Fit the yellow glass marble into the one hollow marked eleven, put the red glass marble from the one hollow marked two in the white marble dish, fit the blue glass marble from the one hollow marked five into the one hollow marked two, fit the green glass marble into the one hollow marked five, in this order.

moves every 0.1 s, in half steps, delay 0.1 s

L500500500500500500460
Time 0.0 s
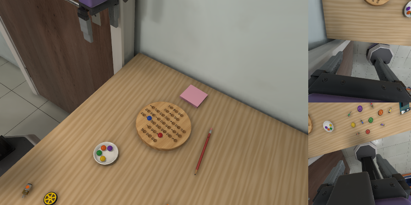C552 R422577301500600500440500420094e346513267 L469603395500600500440500420094e404505364

L501502491499500498460
L502504480497502497460
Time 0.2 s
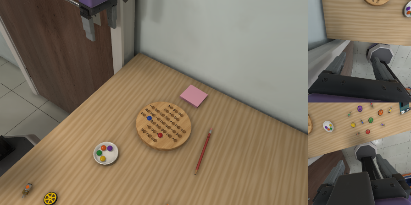C552 R422577301500600500440500420094e346513267 L469603395500600500440500420062e404505364

L504508457495504493466
L508514436491506489500
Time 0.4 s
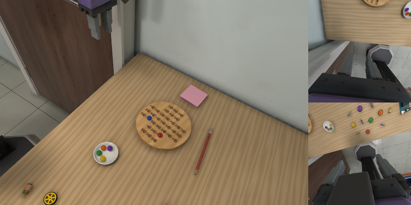C552 R422577301500600500440500420094e346513267 L470603393501600499439500421024e404505364

L511520411487508484500
L513526391483508481500
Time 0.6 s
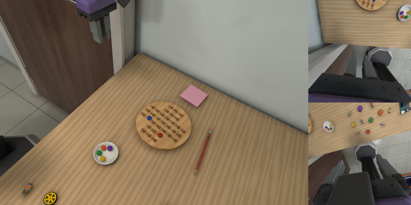C552 R422577301500600500440500420094e346513267 L470605388505600496438500422020e403505363

L514530377483510479500e483498490
L515534373480510478500e490500491
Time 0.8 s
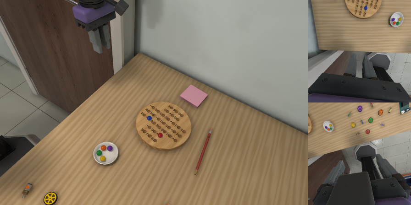C552 R422577301500600500440500420094e346513267 L472607378510599492436500423020e401504363

L516538370480512478500
L516540370480512478500
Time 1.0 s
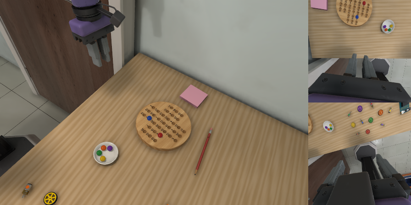C552 R422577301500600500440500420094e346513267 L473610367516598486433500425020e400504362

L514544371478512479500
L512546372478510479500
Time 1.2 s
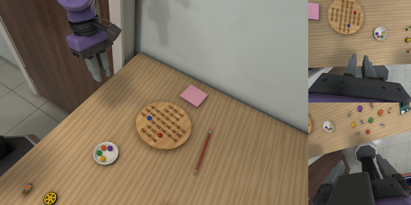C552 R422577301500600500440500420094e346513267 L474614356522596480431501428020e400505362

L513552374476510479500e566508544
L514556375476512478500e598520576
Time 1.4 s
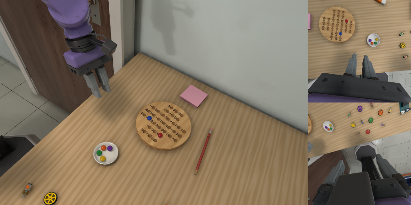C552 R422577301500600500440500420094e346513267 L476618345527593473429500430020e403505363

L512554393479510481500e633538635
L506548420484508487500
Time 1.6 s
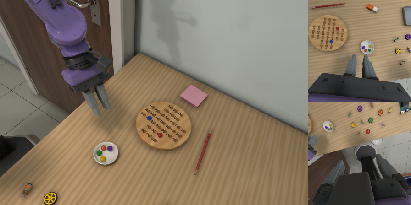C552 R422577301500600500440500420094e346513267 L477623334531588466426500433020e410506367

L504536442487506490500
L508530451487506490500
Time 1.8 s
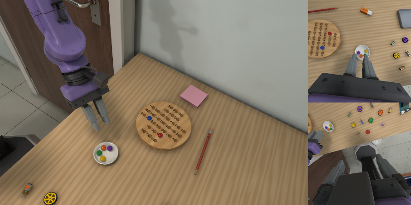C552 R422577301500600500440500420094e346513267 L477628327533586462424500434020e423510380

L510532451487504488500
L510544444487506488500
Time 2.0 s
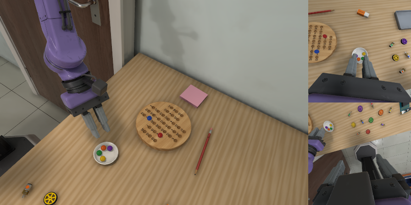C552 R422577302500600500440500420094e346513267 L477630323535584458423500436020e433518393

L510552444487506488500
R499500498 L508550456487504490500
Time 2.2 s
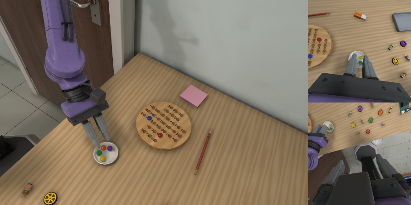C552 R422577301500600500440500420094e346513267 L478634318537581454422500437020e439527398

L506538474490502491500
L502520488493502494500
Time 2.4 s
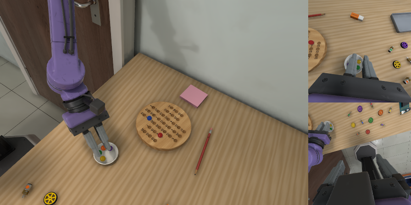C552 R422577301500600500440500420094e346513267 L479639314539578451421500438020e444535399

hold
hold
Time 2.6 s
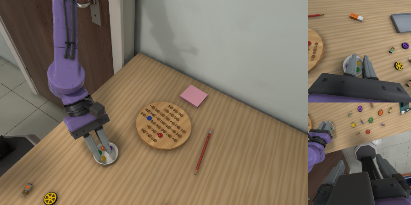C552 R422577301500600500440500420094e346513267 L479640313540577450421501438020e446539400

hold
hold
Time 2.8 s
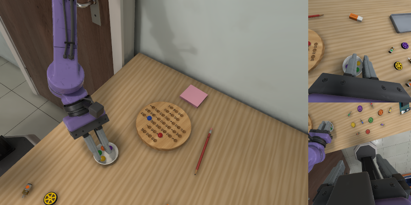C552 R422577301500600500440500420094e346513267 L479640313540577449421501439020e446540401

L500516500
L500528500
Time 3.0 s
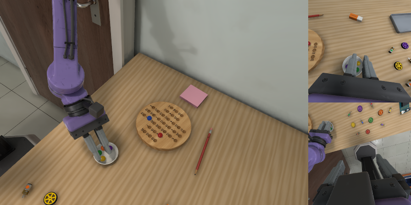C552 R422577301500600500440500420094e346513267 L479640313540577449421500439020e446540401

L500534500
L502528499
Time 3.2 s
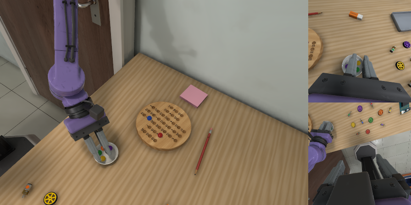C552 R422577301500600500440500420094e346513267 L479643313540577449421500439020e447542400

L500518500
L500512500
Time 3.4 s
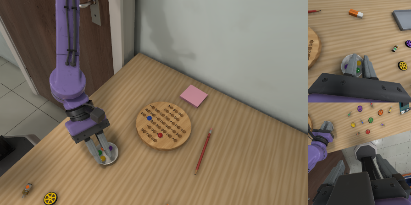C552 R422577301500600500440500420094e346513267 L479646313540577449421500439020e448544400

L503504503
L507502506
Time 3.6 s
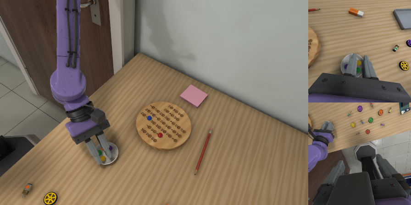C552 R422577301500600500440500420094e346513267 L479646313540577449421500439020e449545400

L509500507
L510500509
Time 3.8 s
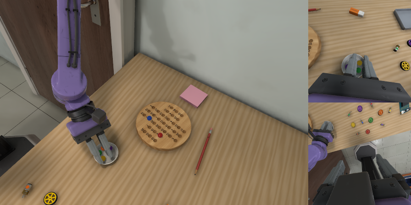C552 R422577301500600500440500420094e346513267 L480647314540577449421500439020e449545400

L510500509
L510500509
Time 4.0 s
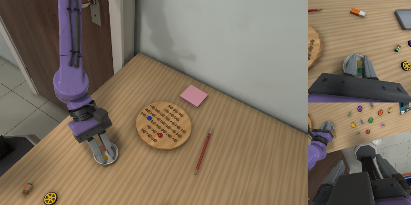C552 R422577301500600500440500420094e346513267 L481647314540577449421500439020e449545401

L507504506
L503508503
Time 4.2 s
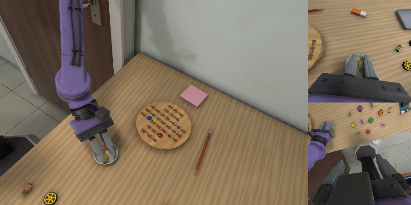C552 R422577301500600500440500420094e346513267 L481647315540577449421500439020e448545401

L500512500
L500512500
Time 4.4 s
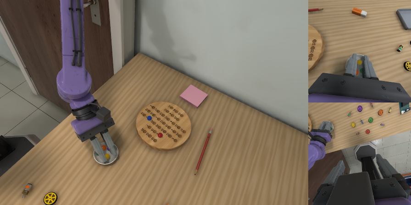C552 R422577301500600500440500420094e346513267 L482647315540577449421500439020e449545401

hold
hold
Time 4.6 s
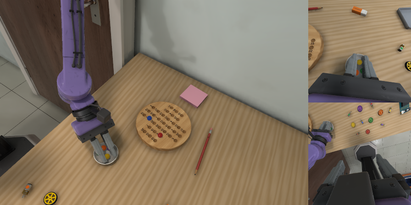C552 R422577301500600500440500420094e346513267 L482649315540577449421500439020e449546401

hold
L498500501500500500493
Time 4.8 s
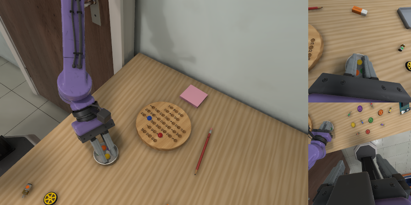C552 R422577301500600500440500420094e346513267 L482649315540577449421500439020e449547401

hold
hold
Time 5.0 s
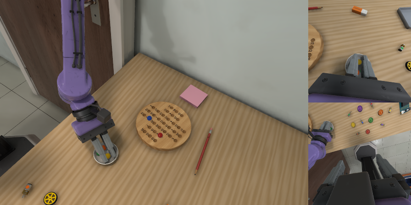C552 R422577301500600500440500420094e346513267 L482649315540577449421500439015e449547401

hold
L500500500500500500497
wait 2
L500486500e498494505
L503472501
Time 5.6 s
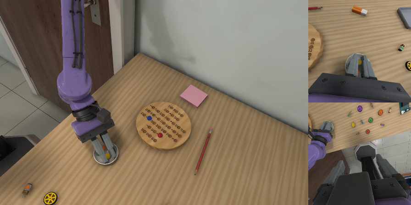C552 R422577301500600500440500420094e346513267 L482649315540577449421500439015e449547401

L515454511501500502500
L533448523502500504500
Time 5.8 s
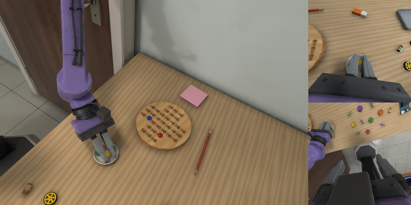C552 R422577301500600500440500420094e346513267 L482646316540577449421500439015e449546402

L561450542504500505500
L584462558506500504500
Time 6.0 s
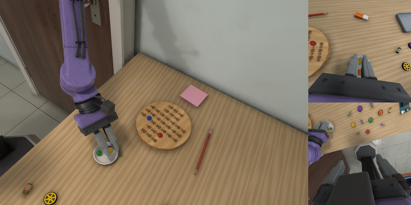C552 R422577301500600500440500420094e346513267 L485641318539577450421500439015e447541402

L602476570506500504500
L609486576506500504500
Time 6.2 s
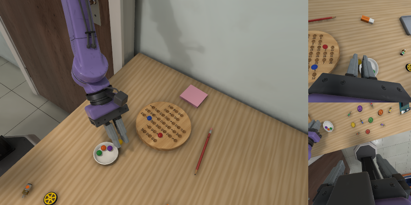C552 R422577301500600500440500420094e346513267 L492638323537579451421500439015e444535400

L612496577506500504500
L607502577506500504500
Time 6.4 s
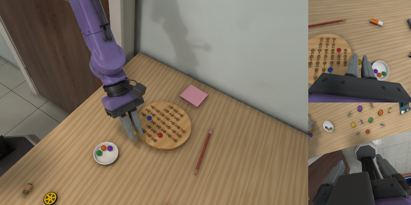C552 R422577301500600500440500420094e346513267 L502638330536580452421499439015e442530395

L597510568506500504500e511524448
L583514561505500502500e517534463
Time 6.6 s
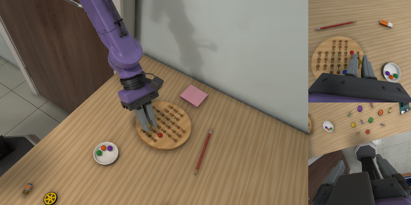C552 R422577301500600500440500420094e346513267 L512638336535581453421499439015e442530389

L563514543505498502500e516534476
L543512532e513528490
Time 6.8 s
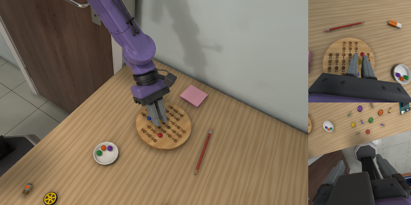C552 R422577301500600500440500420094e346513267 L519639342534582455421500439015e444533386

L522508517e509518496
hold
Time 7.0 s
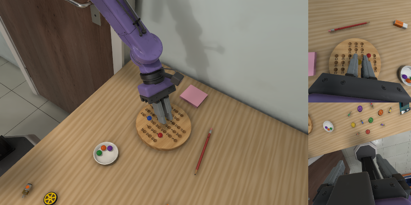C552 R422577301500600500440500420094e346513267 L522640344534583456421500439015e445536384

hold
hold
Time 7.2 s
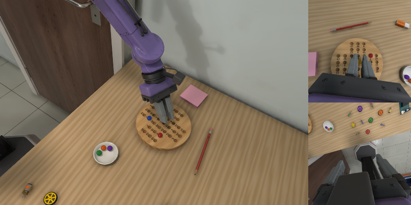C552 R422577301500600500440500420094e346513267 L523641345534583456421500438015e445537384

hold
L500514500
L500526500
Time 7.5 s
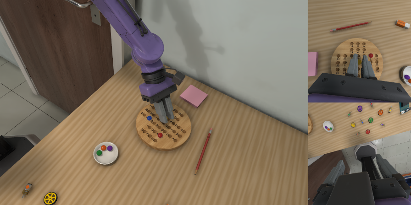C552 R422577301500600500440500420094e346513267 L523641345534583456421500438015e445537384

L500532500
L502528499
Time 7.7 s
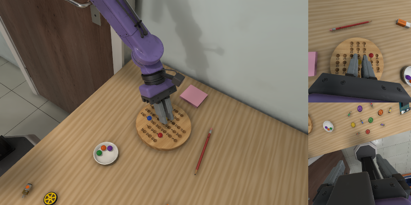C552 R422577301500600500440500420094e346513267 L523643345534583456421500438015e446538384

L500520500
L500512500
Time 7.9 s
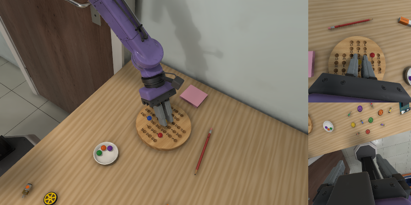C552 R422577301500600500440500420094e346513267 L523645345534583456421500438015e447540385

hold
L499504498500502500505
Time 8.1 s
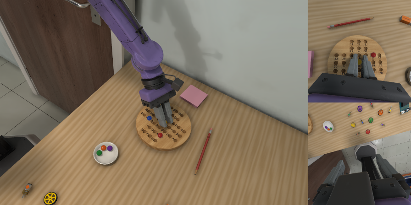C552 R422577301500600500440500420094e346513267 L523646345535583456421500438015e447541385

hold
hold
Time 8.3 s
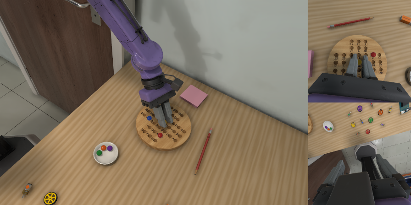C552 R422577301500600500440500420094e346513267 L523647345534583456421500438020e448541385

hold
L500490500
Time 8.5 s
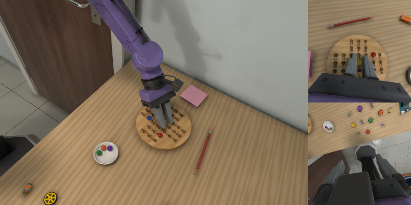C552 R422577301500600500440500420094e346513267 L523647345534583456421500439020e448541385

L499478498
L497466486
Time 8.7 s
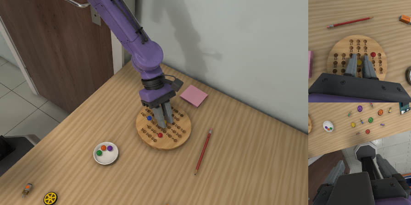C552 R422577301500600500440500420094e346513267 L523646345534583456421500439020e448541385

L490462471
L485470454
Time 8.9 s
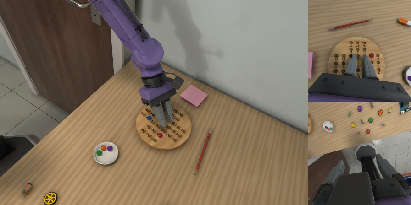C552 R422577301500600500440500420094e346513267 L523643343534583456421500439020e447539385

L484484444
L485496448
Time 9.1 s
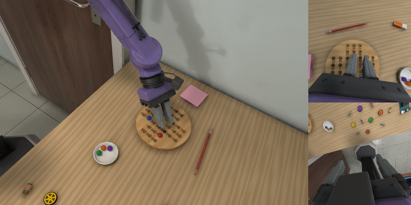C552 R422577301500600500440500420094e346513267 L521641339534583456421500439020e445537383

L490502459
L495502476
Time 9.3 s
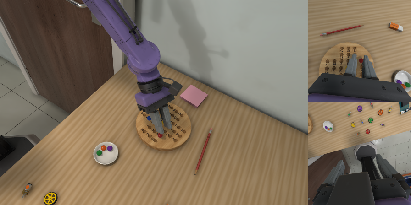C552 R422577301500600500440500420094e346513267 L520640335534583456421500439020e445536380

hold
hold
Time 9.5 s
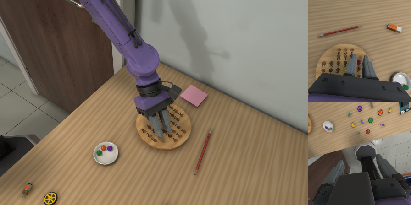C552 R422577301500600500440500420094e346513267 L520641333534583456421500439020e444536378

hold
L498514501
L498526501
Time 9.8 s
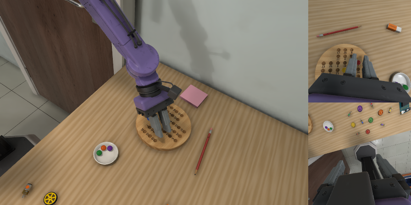C552 R422577301500600500440500420094e346513267 L520641333534583456421500439020e444536378

L499532503500498500500
L501526502
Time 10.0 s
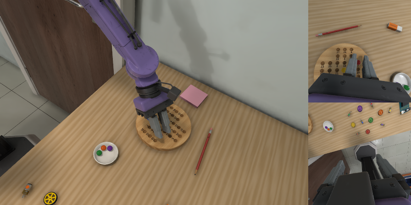C552 R422577301500600500440500420094e346513267 L519643333534583456421500439020e445538378

L500518500
L499510498
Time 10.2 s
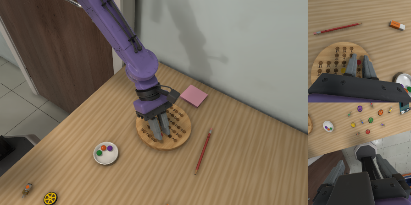C552 R422577301500600500440500420094e346513267 L520645333534583456421500438020e446539379

L500504500
L500502500
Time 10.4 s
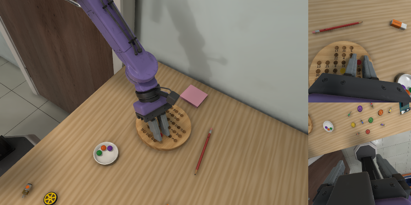C552 R422577301500600500440500420094e346513267 L519646333535583456421500438020e446540379

hold
hold
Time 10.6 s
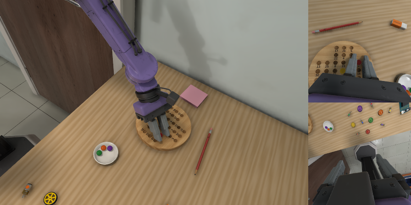C552 R422577301500600500440500420094e346513267 L520647333535583456421500438020e446540379

L500500500500500500493
hold
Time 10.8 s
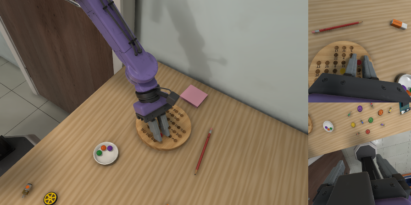C552 R422577301500600500440500420094e346513267 L520647333535583456421500438018e446541379

hold
hold
L500500500500500500497
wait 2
L500486500e494490492
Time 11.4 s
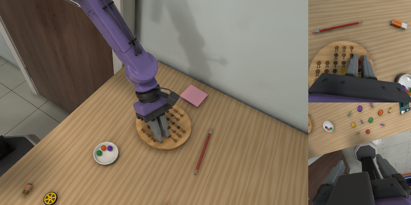C552 R422577301500600500440500420094e346513267 L520647333535583456421500438015e447541379

L495472498500502500500e488478487
L476456488500506500500e481460495
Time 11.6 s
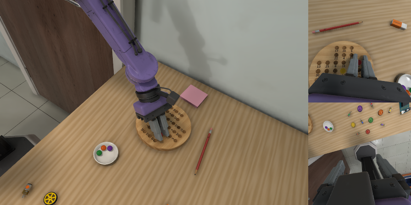C552 R422577301500600500440500420094e346513267 L520646333535583456421500438015e446540379

L452452477500510500500e476450505
L420462464500516500500e473446513
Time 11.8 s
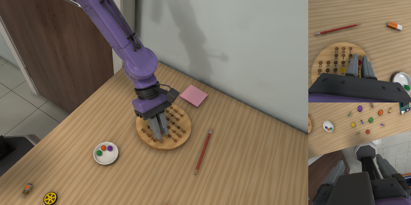C552 R422577301500600500440500420094e346513267 L518642332534583455420500440015e445537378

L394476453500520500500
L378496444500524500500
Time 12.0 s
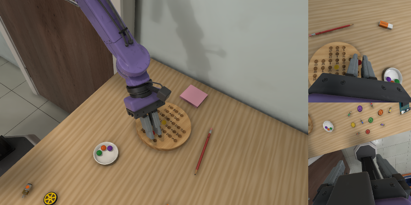C552 R422577301500600500440500420094e346513267 L511639329532583454417500444015e443532379

L375508443500524500500
L384518448501524502500
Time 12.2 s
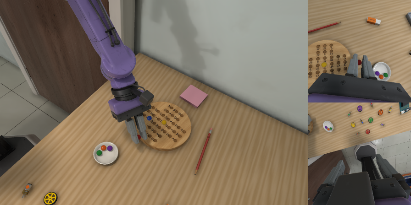C552 R422577301500600500440500420094e346513267 L500638324529583452414500449015e441529381

L399522455501520502500
L424522467501516502500
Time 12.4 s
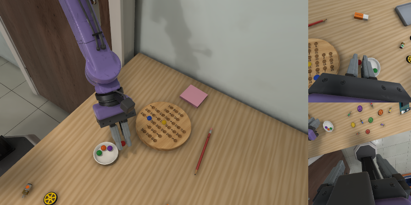C552 R422577301500600500440500420094e346513267 L490640319525583450410500455015e440528384

L447518476500510500500
L473512487498506501500
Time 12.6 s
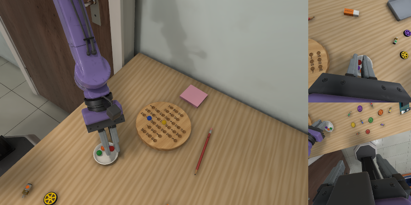C552 R422577301500600500440500420094e346513267 L483642316523583449409500460015e441529385

L487506495
L497502499
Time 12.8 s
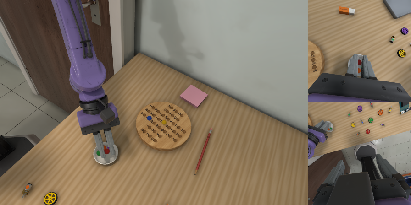C552 R422577301500600500440500420094e346513267 L481643315522583449408500461015e442530387

hold
hold
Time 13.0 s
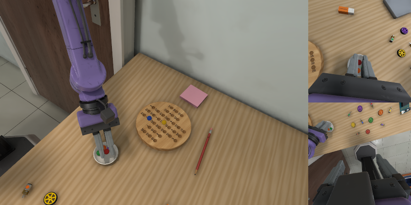C552 R422577301500600500440500420094e346513267 L481643315522583448408500461015e442531387

L500512500
L500524500
L500532500
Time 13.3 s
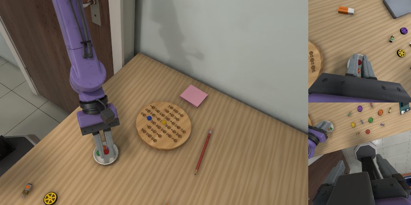C552 R422577301500600500440500420094e346513267 L481643315522583448408500461015e443531387

L501528502
L500520500
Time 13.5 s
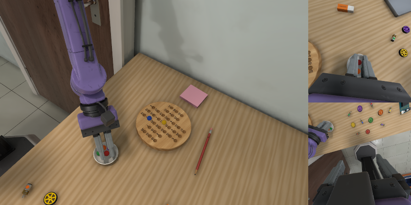C552 R422577301500600500440500420094e346513267 L481646315522583448408500461015e444534388

L500510500
hold
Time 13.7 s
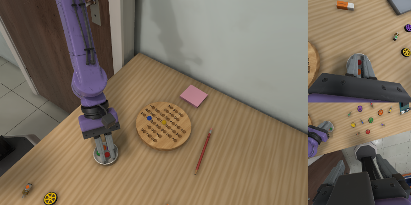C552 R422577301500600500440500420094e346513267 L481648315521583448408500461015e445536389

L500502500502500499505
hold
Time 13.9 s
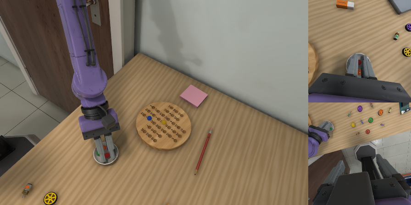C552 R422577301500600500440500420094e346513267 L481649315522583448408500461015e446537389

L500500500
L500492500
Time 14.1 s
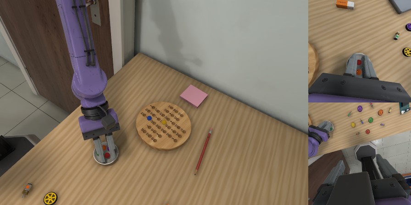C552 R422577301500600500440500420094e346513267 L481649315522583449408500461020e446536388

L502484499
L507484501
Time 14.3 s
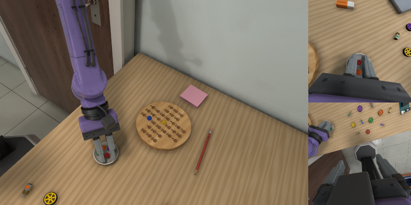C552 R422577301500600500440500420094e346513267 L481649315522583449408500461020e445536388

L513492505
L518496508
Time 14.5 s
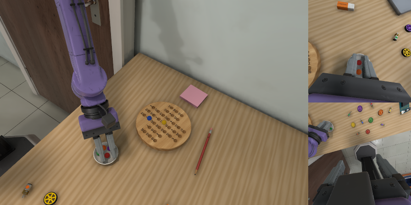C552 R422577301500600500440500420094e346513267 L481647315522583449408500461020e445534387

L521500509
L518500508
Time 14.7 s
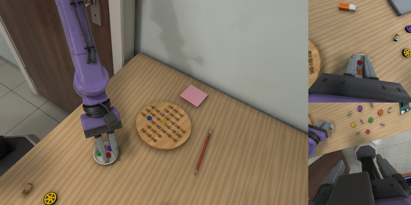C552 R422577301500600500440500420094e346513267 L483647316522583449408500461020e444534387

L513500505
hold
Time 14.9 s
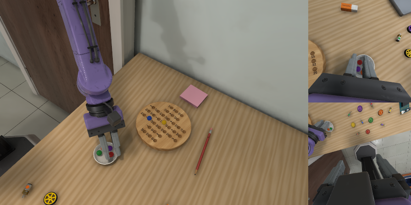C552 R422577301500600500440500420094e346513267 L485647317522583449408500461020e444534386

L503500501
hold
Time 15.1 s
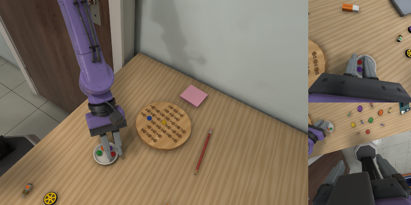C552 R422577301500600500440500420094e346513267 L485647317522583449408500461020e444534386

hold
hold
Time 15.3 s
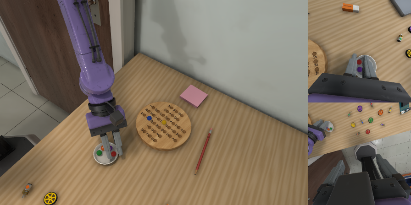C552 R422577301500600500440500420094e346513267 L486647317522583449408500461020e444534386

hold
L500486500
L502474504
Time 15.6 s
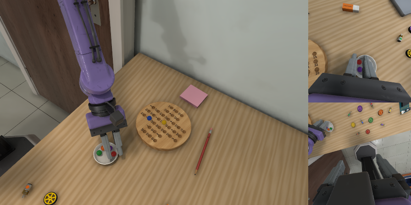C552 R422577301500600500440500420094e346513267 L486647317522583449408500461020e444534386

L513458516
L527454534503500501500e469454478
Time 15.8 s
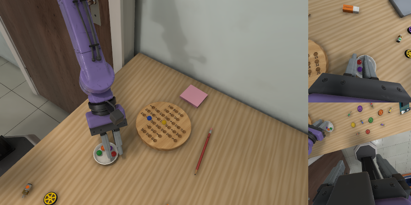C552 R422577301500600500440500420094e346513267 L486645317522583449408500461020e443532386

L551458561505500502500e470460475
L568472582508500503500
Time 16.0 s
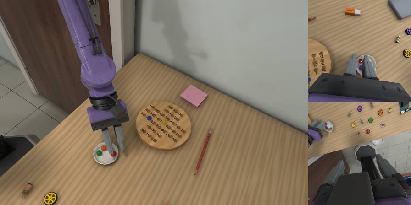C552 R422577301500600500440500420094e346513267 L487641319522583449408500461020e441529385

L581488597509500505500
L582502600510500504500
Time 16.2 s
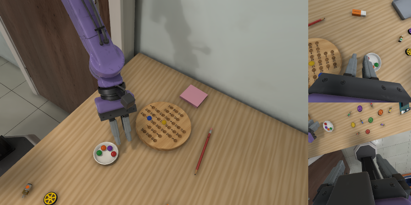C552 R422577301500600500440500420094e346513267 L493638326521584451408500461020e439526383

L576510594508500503500
L564516582508500503500
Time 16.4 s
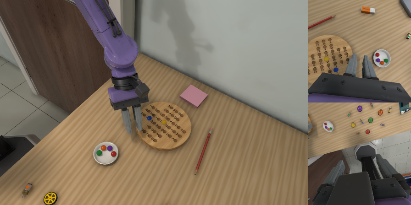C552 R422577301500600500440500420094e346513267 L500638334519586453408500461020e440527383

L548514560
L532514541504500500500
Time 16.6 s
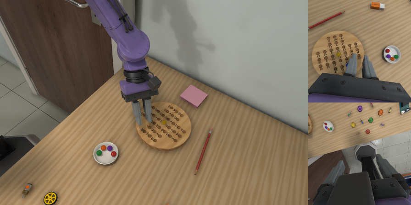C552 R422577301500600500440500420094e346513267 L506639342519587455408500461020e441529384

L517508521
hold
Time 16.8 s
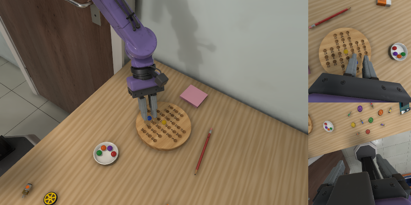C552 R422577301500600500440500420094e346513267 L509640346518588456408499462020e443532385

hold
hold
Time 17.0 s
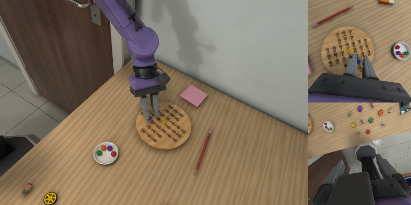C552 R422577301500600500440500420094e346513267 L511641347518588456408500461020e443532385

L500514500
L500526500
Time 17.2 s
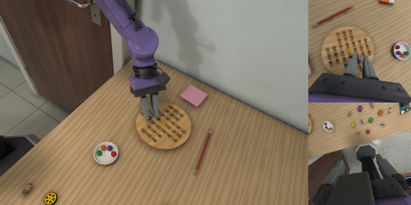C552 R422577301500600500440500420094e346513267 L510641347518588456408500461020e443532385

L500532500e511520491
L500526500e509516490
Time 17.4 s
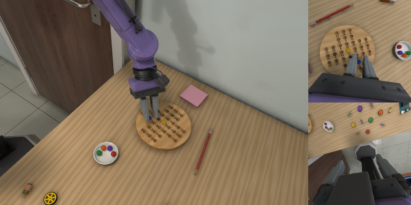C552 R422577301500600500440500420094e346513267 L510644347518588456408500462020e444534386

L500518500e505512491
L500512500e504508498
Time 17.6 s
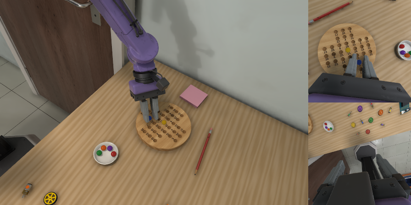C552 R422577301500600500440500420094e346513267 L511646347518588456408500461020e445535384

Le503506501
hold
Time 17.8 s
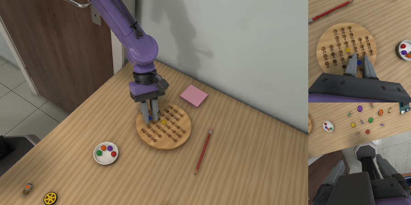C552 R422577301500600500440500420094e346513267 L511647347518588456408500461020e445536384

hold
hold
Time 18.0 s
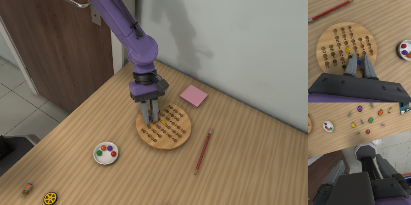C552 R422577301500600500440500420094e346513267 L511647347518588456408500461020e445536384

L497500499501500502493
hold
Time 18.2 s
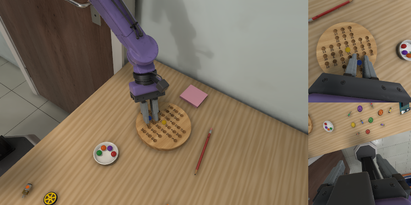C552 R422577301500600500440500420094e346513267 L511647347518588456408500461018e445536384

hold
L500500500
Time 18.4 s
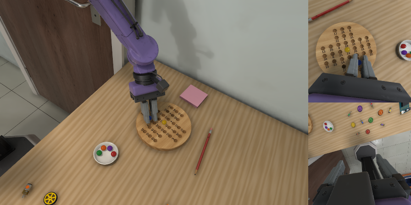C552 R422577301500600500440500420094e346513267 L510647347518588457408500461015e445536384

L500500500500500500497
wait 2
L500488500
L501474497
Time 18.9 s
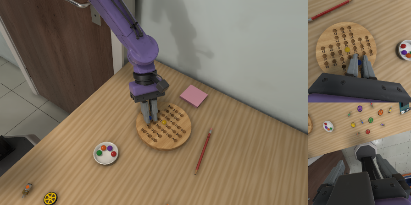C552 R422577301500600500440500420094e346513267 L510647347518588457408500461015e445536384

L511462478
L522460459
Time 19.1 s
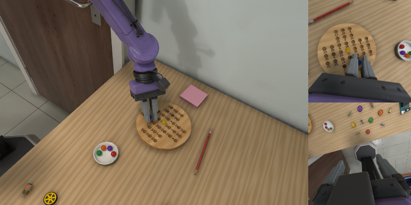C552 R422577301500600500440500420094e346513267 L511645347518588457408500461015e445535384

L534472436
L541488427
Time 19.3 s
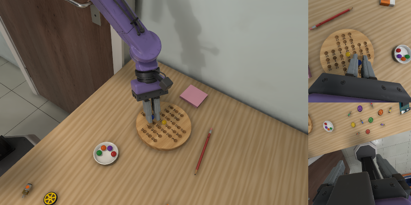C552 R422577301500600500440500420094e346513267 L513641343518588457408500461015e444534382

L536502435
L526506453
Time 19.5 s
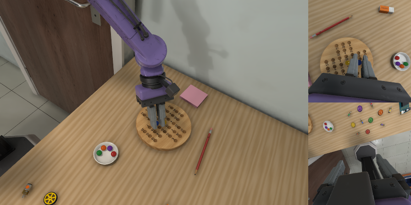C552 R422577301500600500440500420094e346513267 L516640337518588457408500462015e444536377

L514504475499498498500
hold
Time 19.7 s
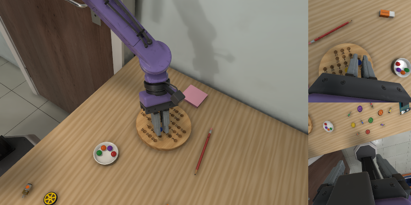C552 R422577301500600500440500420094e346513267 L519641333517588457408499462015e445540374

L501498497
hold
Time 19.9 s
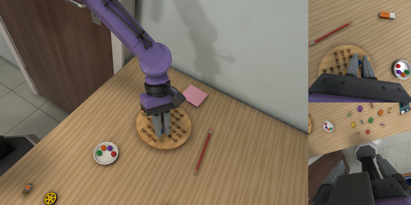C552 R422577301500600500440500420094e346513267 L519641332518588457408500461015e445540373

hold
L502512499
L502524499
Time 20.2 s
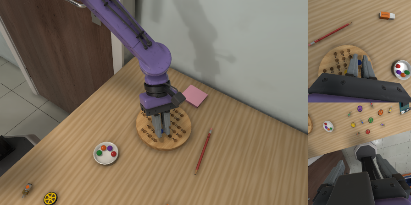C552 R422577301500600500440500420094e346513267 L519641332519588457408500461015e445540373

L500532500
L500528500
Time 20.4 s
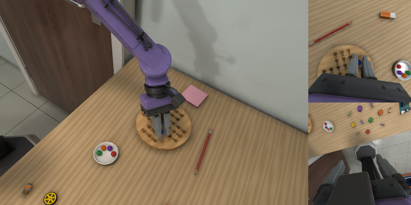C552 R422577301500600500440500420094e346513267 L519643332519588457408500461015e446542373

L500520500
L500512500
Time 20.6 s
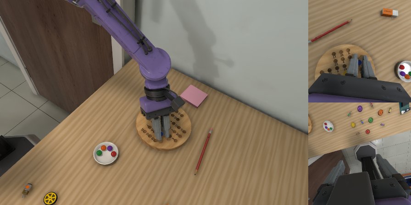C552 R422577301500600500440500420094e346513267 L519645332518588457408500461015e446543373

hold
L500500500500500500505
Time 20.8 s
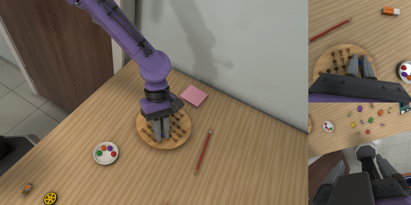C552 R422577301500600500440500420094e346513267 L519647332518588457408500461015e447544373

L500500500
hold
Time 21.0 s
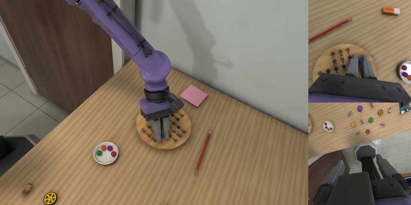C552 R422577301500600500440500420094e346513267 L519647332519588457408500461020e447545373

hold
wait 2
L500488500
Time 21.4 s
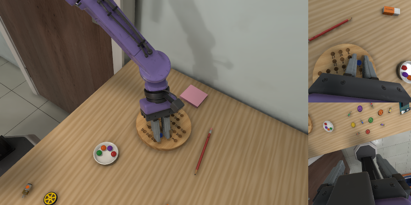C552 R422577301500600500440500420094e346513267 L519647332518588457408500461020e447545373

L496476500500502500500
L482460494497506499500
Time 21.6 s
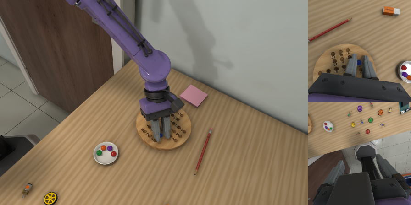C552 R422577301500600500440500420094e346513267 L519646332518588457408500461020e447544373

L462452487495512498500
L434454475492520497500
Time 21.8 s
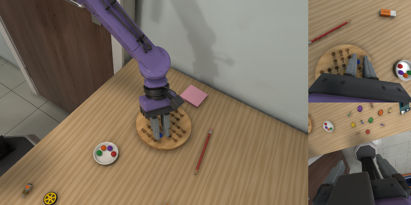C552 R422577301500600500440500420094e346513267 L518643332518588456407500463020e446542374

L408464466490528496500e477440533
L389480461486532497500e481450543
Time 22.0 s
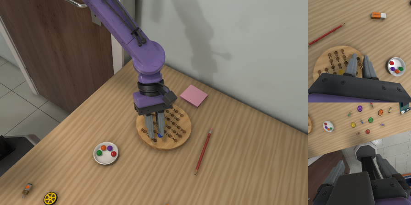C552 R422577301500600500440500420094e346513267 L512639330516587453405500468020e444537376

L379492459484534498500
L375504458484534498500
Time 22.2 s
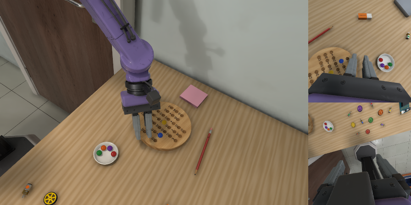C552 R422577301500600500440500420094e346513267 L502637326513584448403501477020e442532379

L377510460484534498500
L390514463487530499500
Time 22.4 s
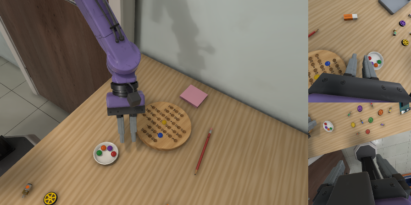C552 R422577301500600500440500420094e346513267 L492637323508582443401501487020e441529384

L407514469487526501500
L432514476492520501500
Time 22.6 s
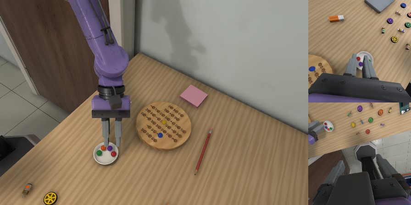C552 R422577301500600500440500420094e346513267 L482638320503579439400501496020e442530389

L455514484494514500500
L475510491
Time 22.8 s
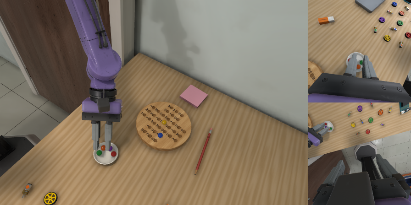C552 R422577301500600500440500420094e346513267 L476640317499578437400501502020e443531392

hold
hold
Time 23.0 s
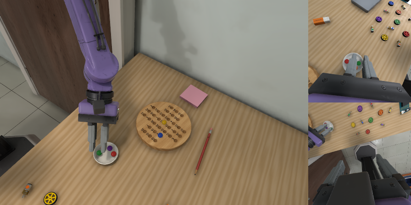C552 R422577301500600500440500420094e346513267 L474641317498577436400501504020e443532393

hold
L500512500
L500524500499500503500
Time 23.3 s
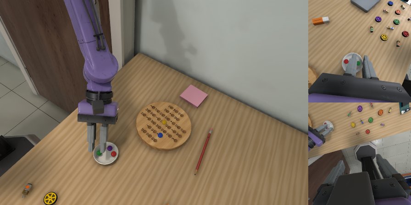C552 R422577301500600500440500420094e346513267 L474641317498577436400501504020e444532393

L500532500
L500528500e511522495
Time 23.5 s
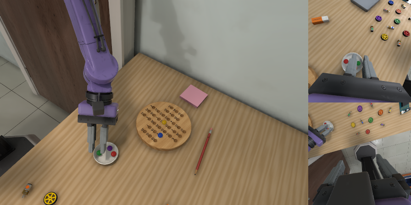C552 R422577301500600500440500420094e346513267 L474642317498577436400500504020e444534393

L500518500
L500510500
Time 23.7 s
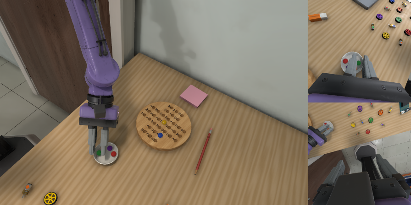C552 R422577301500600500440500420094e346513267 L474645317497577436400499504020e446536393

L504504500
L511502500
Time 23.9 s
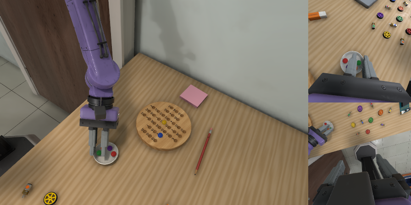C552 R422577301500600500440500420094e346513267 L474646317497577436400499504020e446537392

L515502500
L515502500
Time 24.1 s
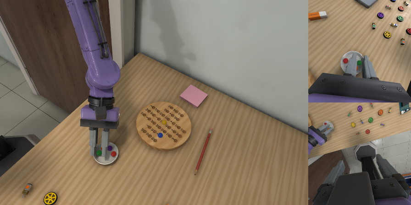C552 R422577301500600500440500420094e346513267 L475646317497577436400500504020e446537392

L511504500
L504508500
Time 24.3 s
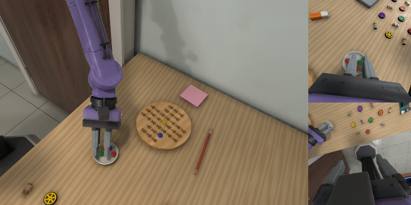C552 R422577301500600500440500420094e346513267 L476647317497577436400500504020e446538392

L500510500
L500510500
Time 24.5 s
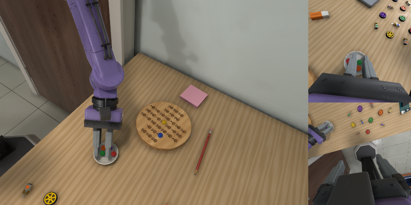C552 R422577301500600500440500420094e346513267 L477647317497577436400499504020e446538391

L500508500
hold
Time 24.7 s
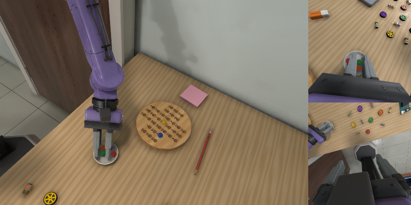C552 R422577301500600500440500420094e346513267 L477648317497577436400500504020e447539391

hold
hold
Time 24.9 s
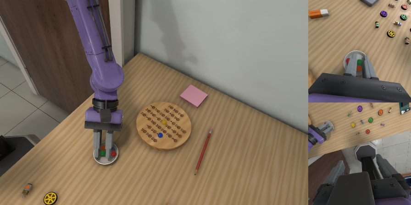C552 R422577301500600500440500420094e346513267 L477649317497577436400499504020e447539391

L500498500500500500493
hold
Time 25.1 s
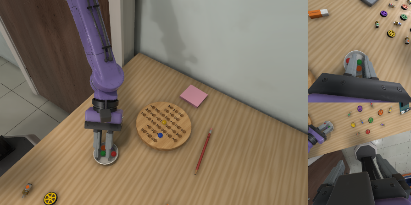C552 R422577301500600500440500420094e346513267 L477649317497577436400500504020e447539391

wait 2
L498500501500500500497
hold
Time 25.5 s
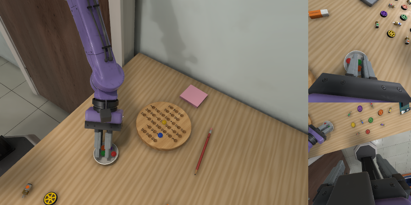C552 R422577301500600500440500420094e346513267 L477649317497577436400500504015e447539391

hold
hold
L500486500
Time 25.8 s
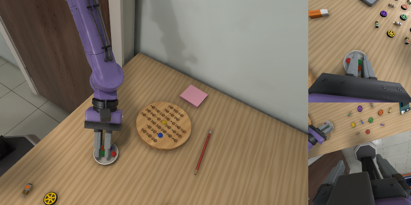C552 R422577301500600500440500420094e346513267 L477649317497577436400499504015e447539391

L503470503
L520454518504494498500
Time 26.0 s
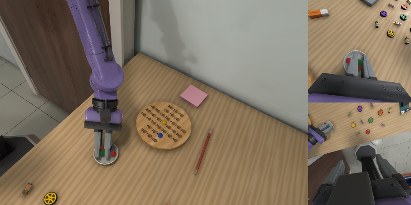C552 R422577301500600500440500420094e346513267 L477648317497577436400499504015e447539392

L540448535508490499500
L566454561514484498500e473450481
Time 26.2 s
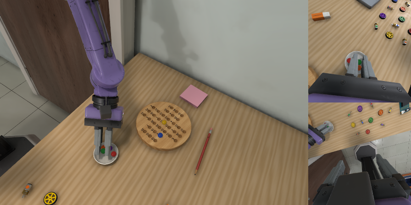C552 R422577301500600500440500420094e346513267 L478645318498577436400500503015e446536392

L587468581518480501500e479464476
L603484594518476501500e490484476
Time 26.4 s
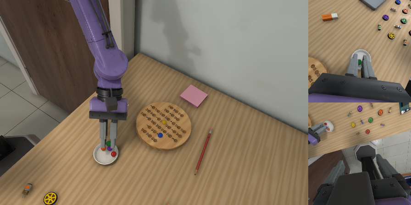C552 R422577301500600500440500420094e346513267 L483640322501579439400500499015e443531391

L607496599519476503500
L599506593518478501500
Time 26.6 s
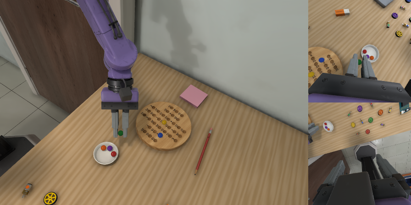C552 R422577301500600500440500420094e346513267 L491638330504582443400500492015e442529389

L586512584516482502500
L564514562513486501500
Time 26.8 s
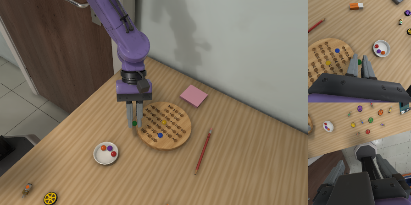C552 R422577301500600500440500420094e346513267 L500638338507585448401499485015e442530387

L546514544509490501500
L524508522
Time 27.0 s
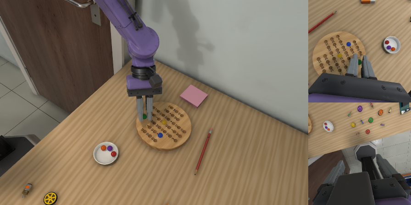C552 R422577301500600500440500420094e346513267 L507640345509587452402500481015e444533387

L511504511502496499500
hold
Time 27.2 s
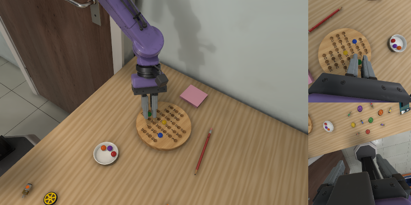C552 R422577301500600500440500420094e346513267 L510641347510588454402500479015e445534386

hold
hold
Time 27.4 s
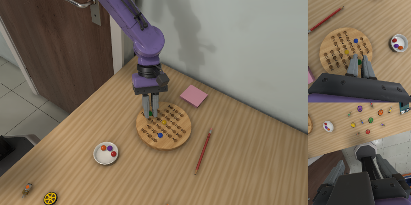C552 R422577301500600500440500420094e346513267 L510641348510588454403500478015e445535386

L500514500
L500526500
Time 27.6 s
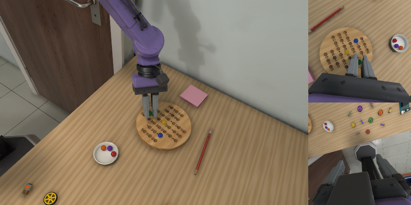C552 R422577301500600500440500420094e346513267 L510641348511588454403500478015e445535386

L498532501
L500526500
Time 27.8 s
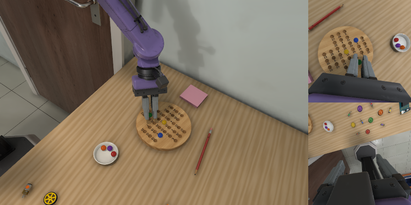C552 R422577301500600500440500420094e346513267 L510644348511588454403500478015e445536386

L500520500
L499512498
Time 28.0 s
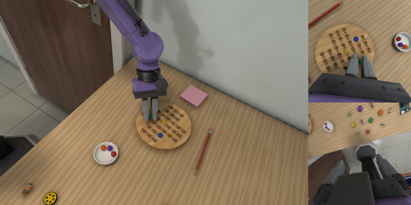C552 R422577301500600500440500420094e346513267 L510646348511588454403500478015e446538387

hold
L498502501500500500505
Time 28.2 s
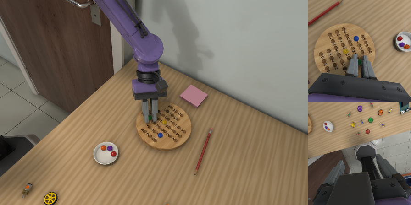C552 R422577301500600500440500420094e346513267 L510647348511588454403500478015e447539387

hold
hold
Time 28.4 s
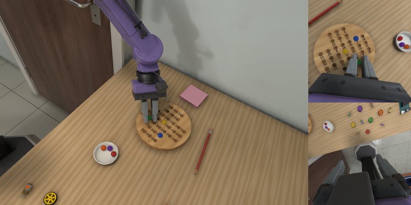C552 R422577301500600500440500420094e346513267 L510647348511588454403500478020e447539387

hold
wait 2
L500486500
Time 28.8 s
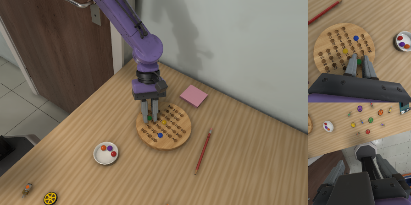C552 R422577301500600500440500420094e346513267 L510647348511588454403500478020e447539387

L500470500
L496446500e480460493
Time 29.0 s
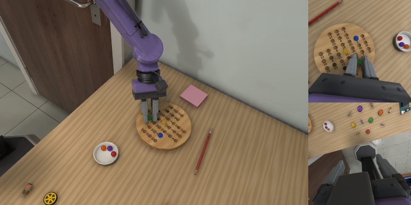C552 R422577301500600500440500420094e346513267 L510646348511588454403500478020e447538387

L486426502500500500540
L468410507500500500540
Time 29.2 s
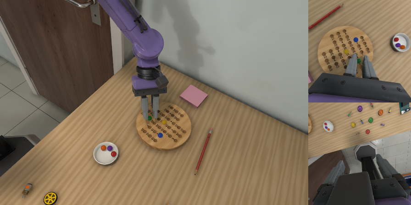C552 R422577301500600500440500420094e346513267 L510641348511588454403500478020e445536387

L450402514500500500540
L437408520500500500540
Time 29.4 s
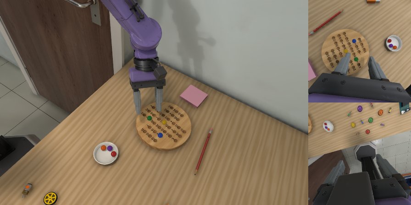C552 R422577301500600500440500420094e346513267 L507633348511588454403500478062e442530387

L435422520501500502533
L449442517
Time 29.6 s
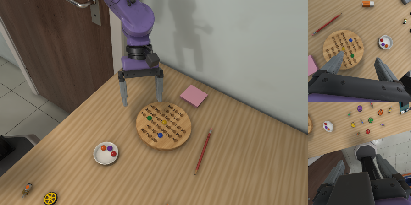C552 R422577301500600500440500420094e346513267 L501625350512588454403501477094e436522389

L467458509
L484476504
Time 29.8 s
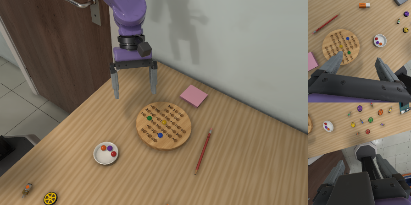C552 R422577301500600500440500420094e346513267 L497620352511588454403500477094e431516391

hold
hold
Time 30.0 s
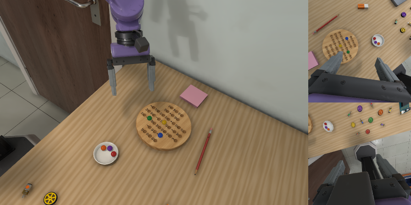C552 R422577301500600500440500420094e346513267 L496618352511588454403500477094e429514391

hold
hold
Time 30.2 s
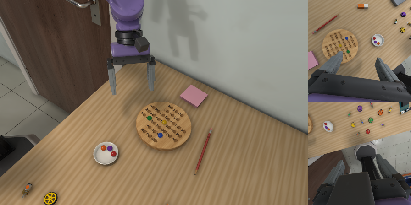C552 R422577301500600500440500420094e346513267 L496618352510588454403500477094e429514391

hold
hold
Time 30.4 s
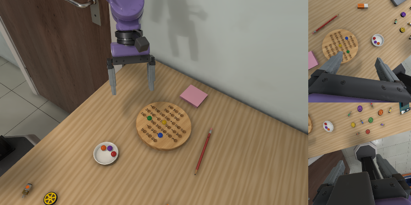C552 R422577301500600500440500420094e346513267 L496618352510588454403500477094e429514391

hold
hold
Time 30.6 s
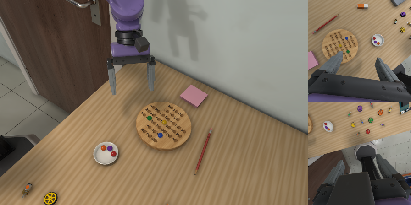C552 R422577301500600500440500420094e346513267 L496618352510588454403500477094e429514391

hold
hold
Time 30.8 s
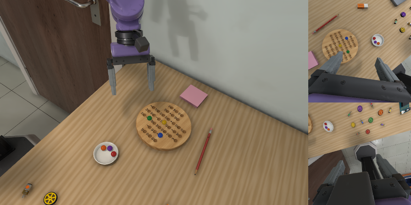C552 R422577301500600500440500420094e346513267 L496618352510588454403500477094e429514391

done
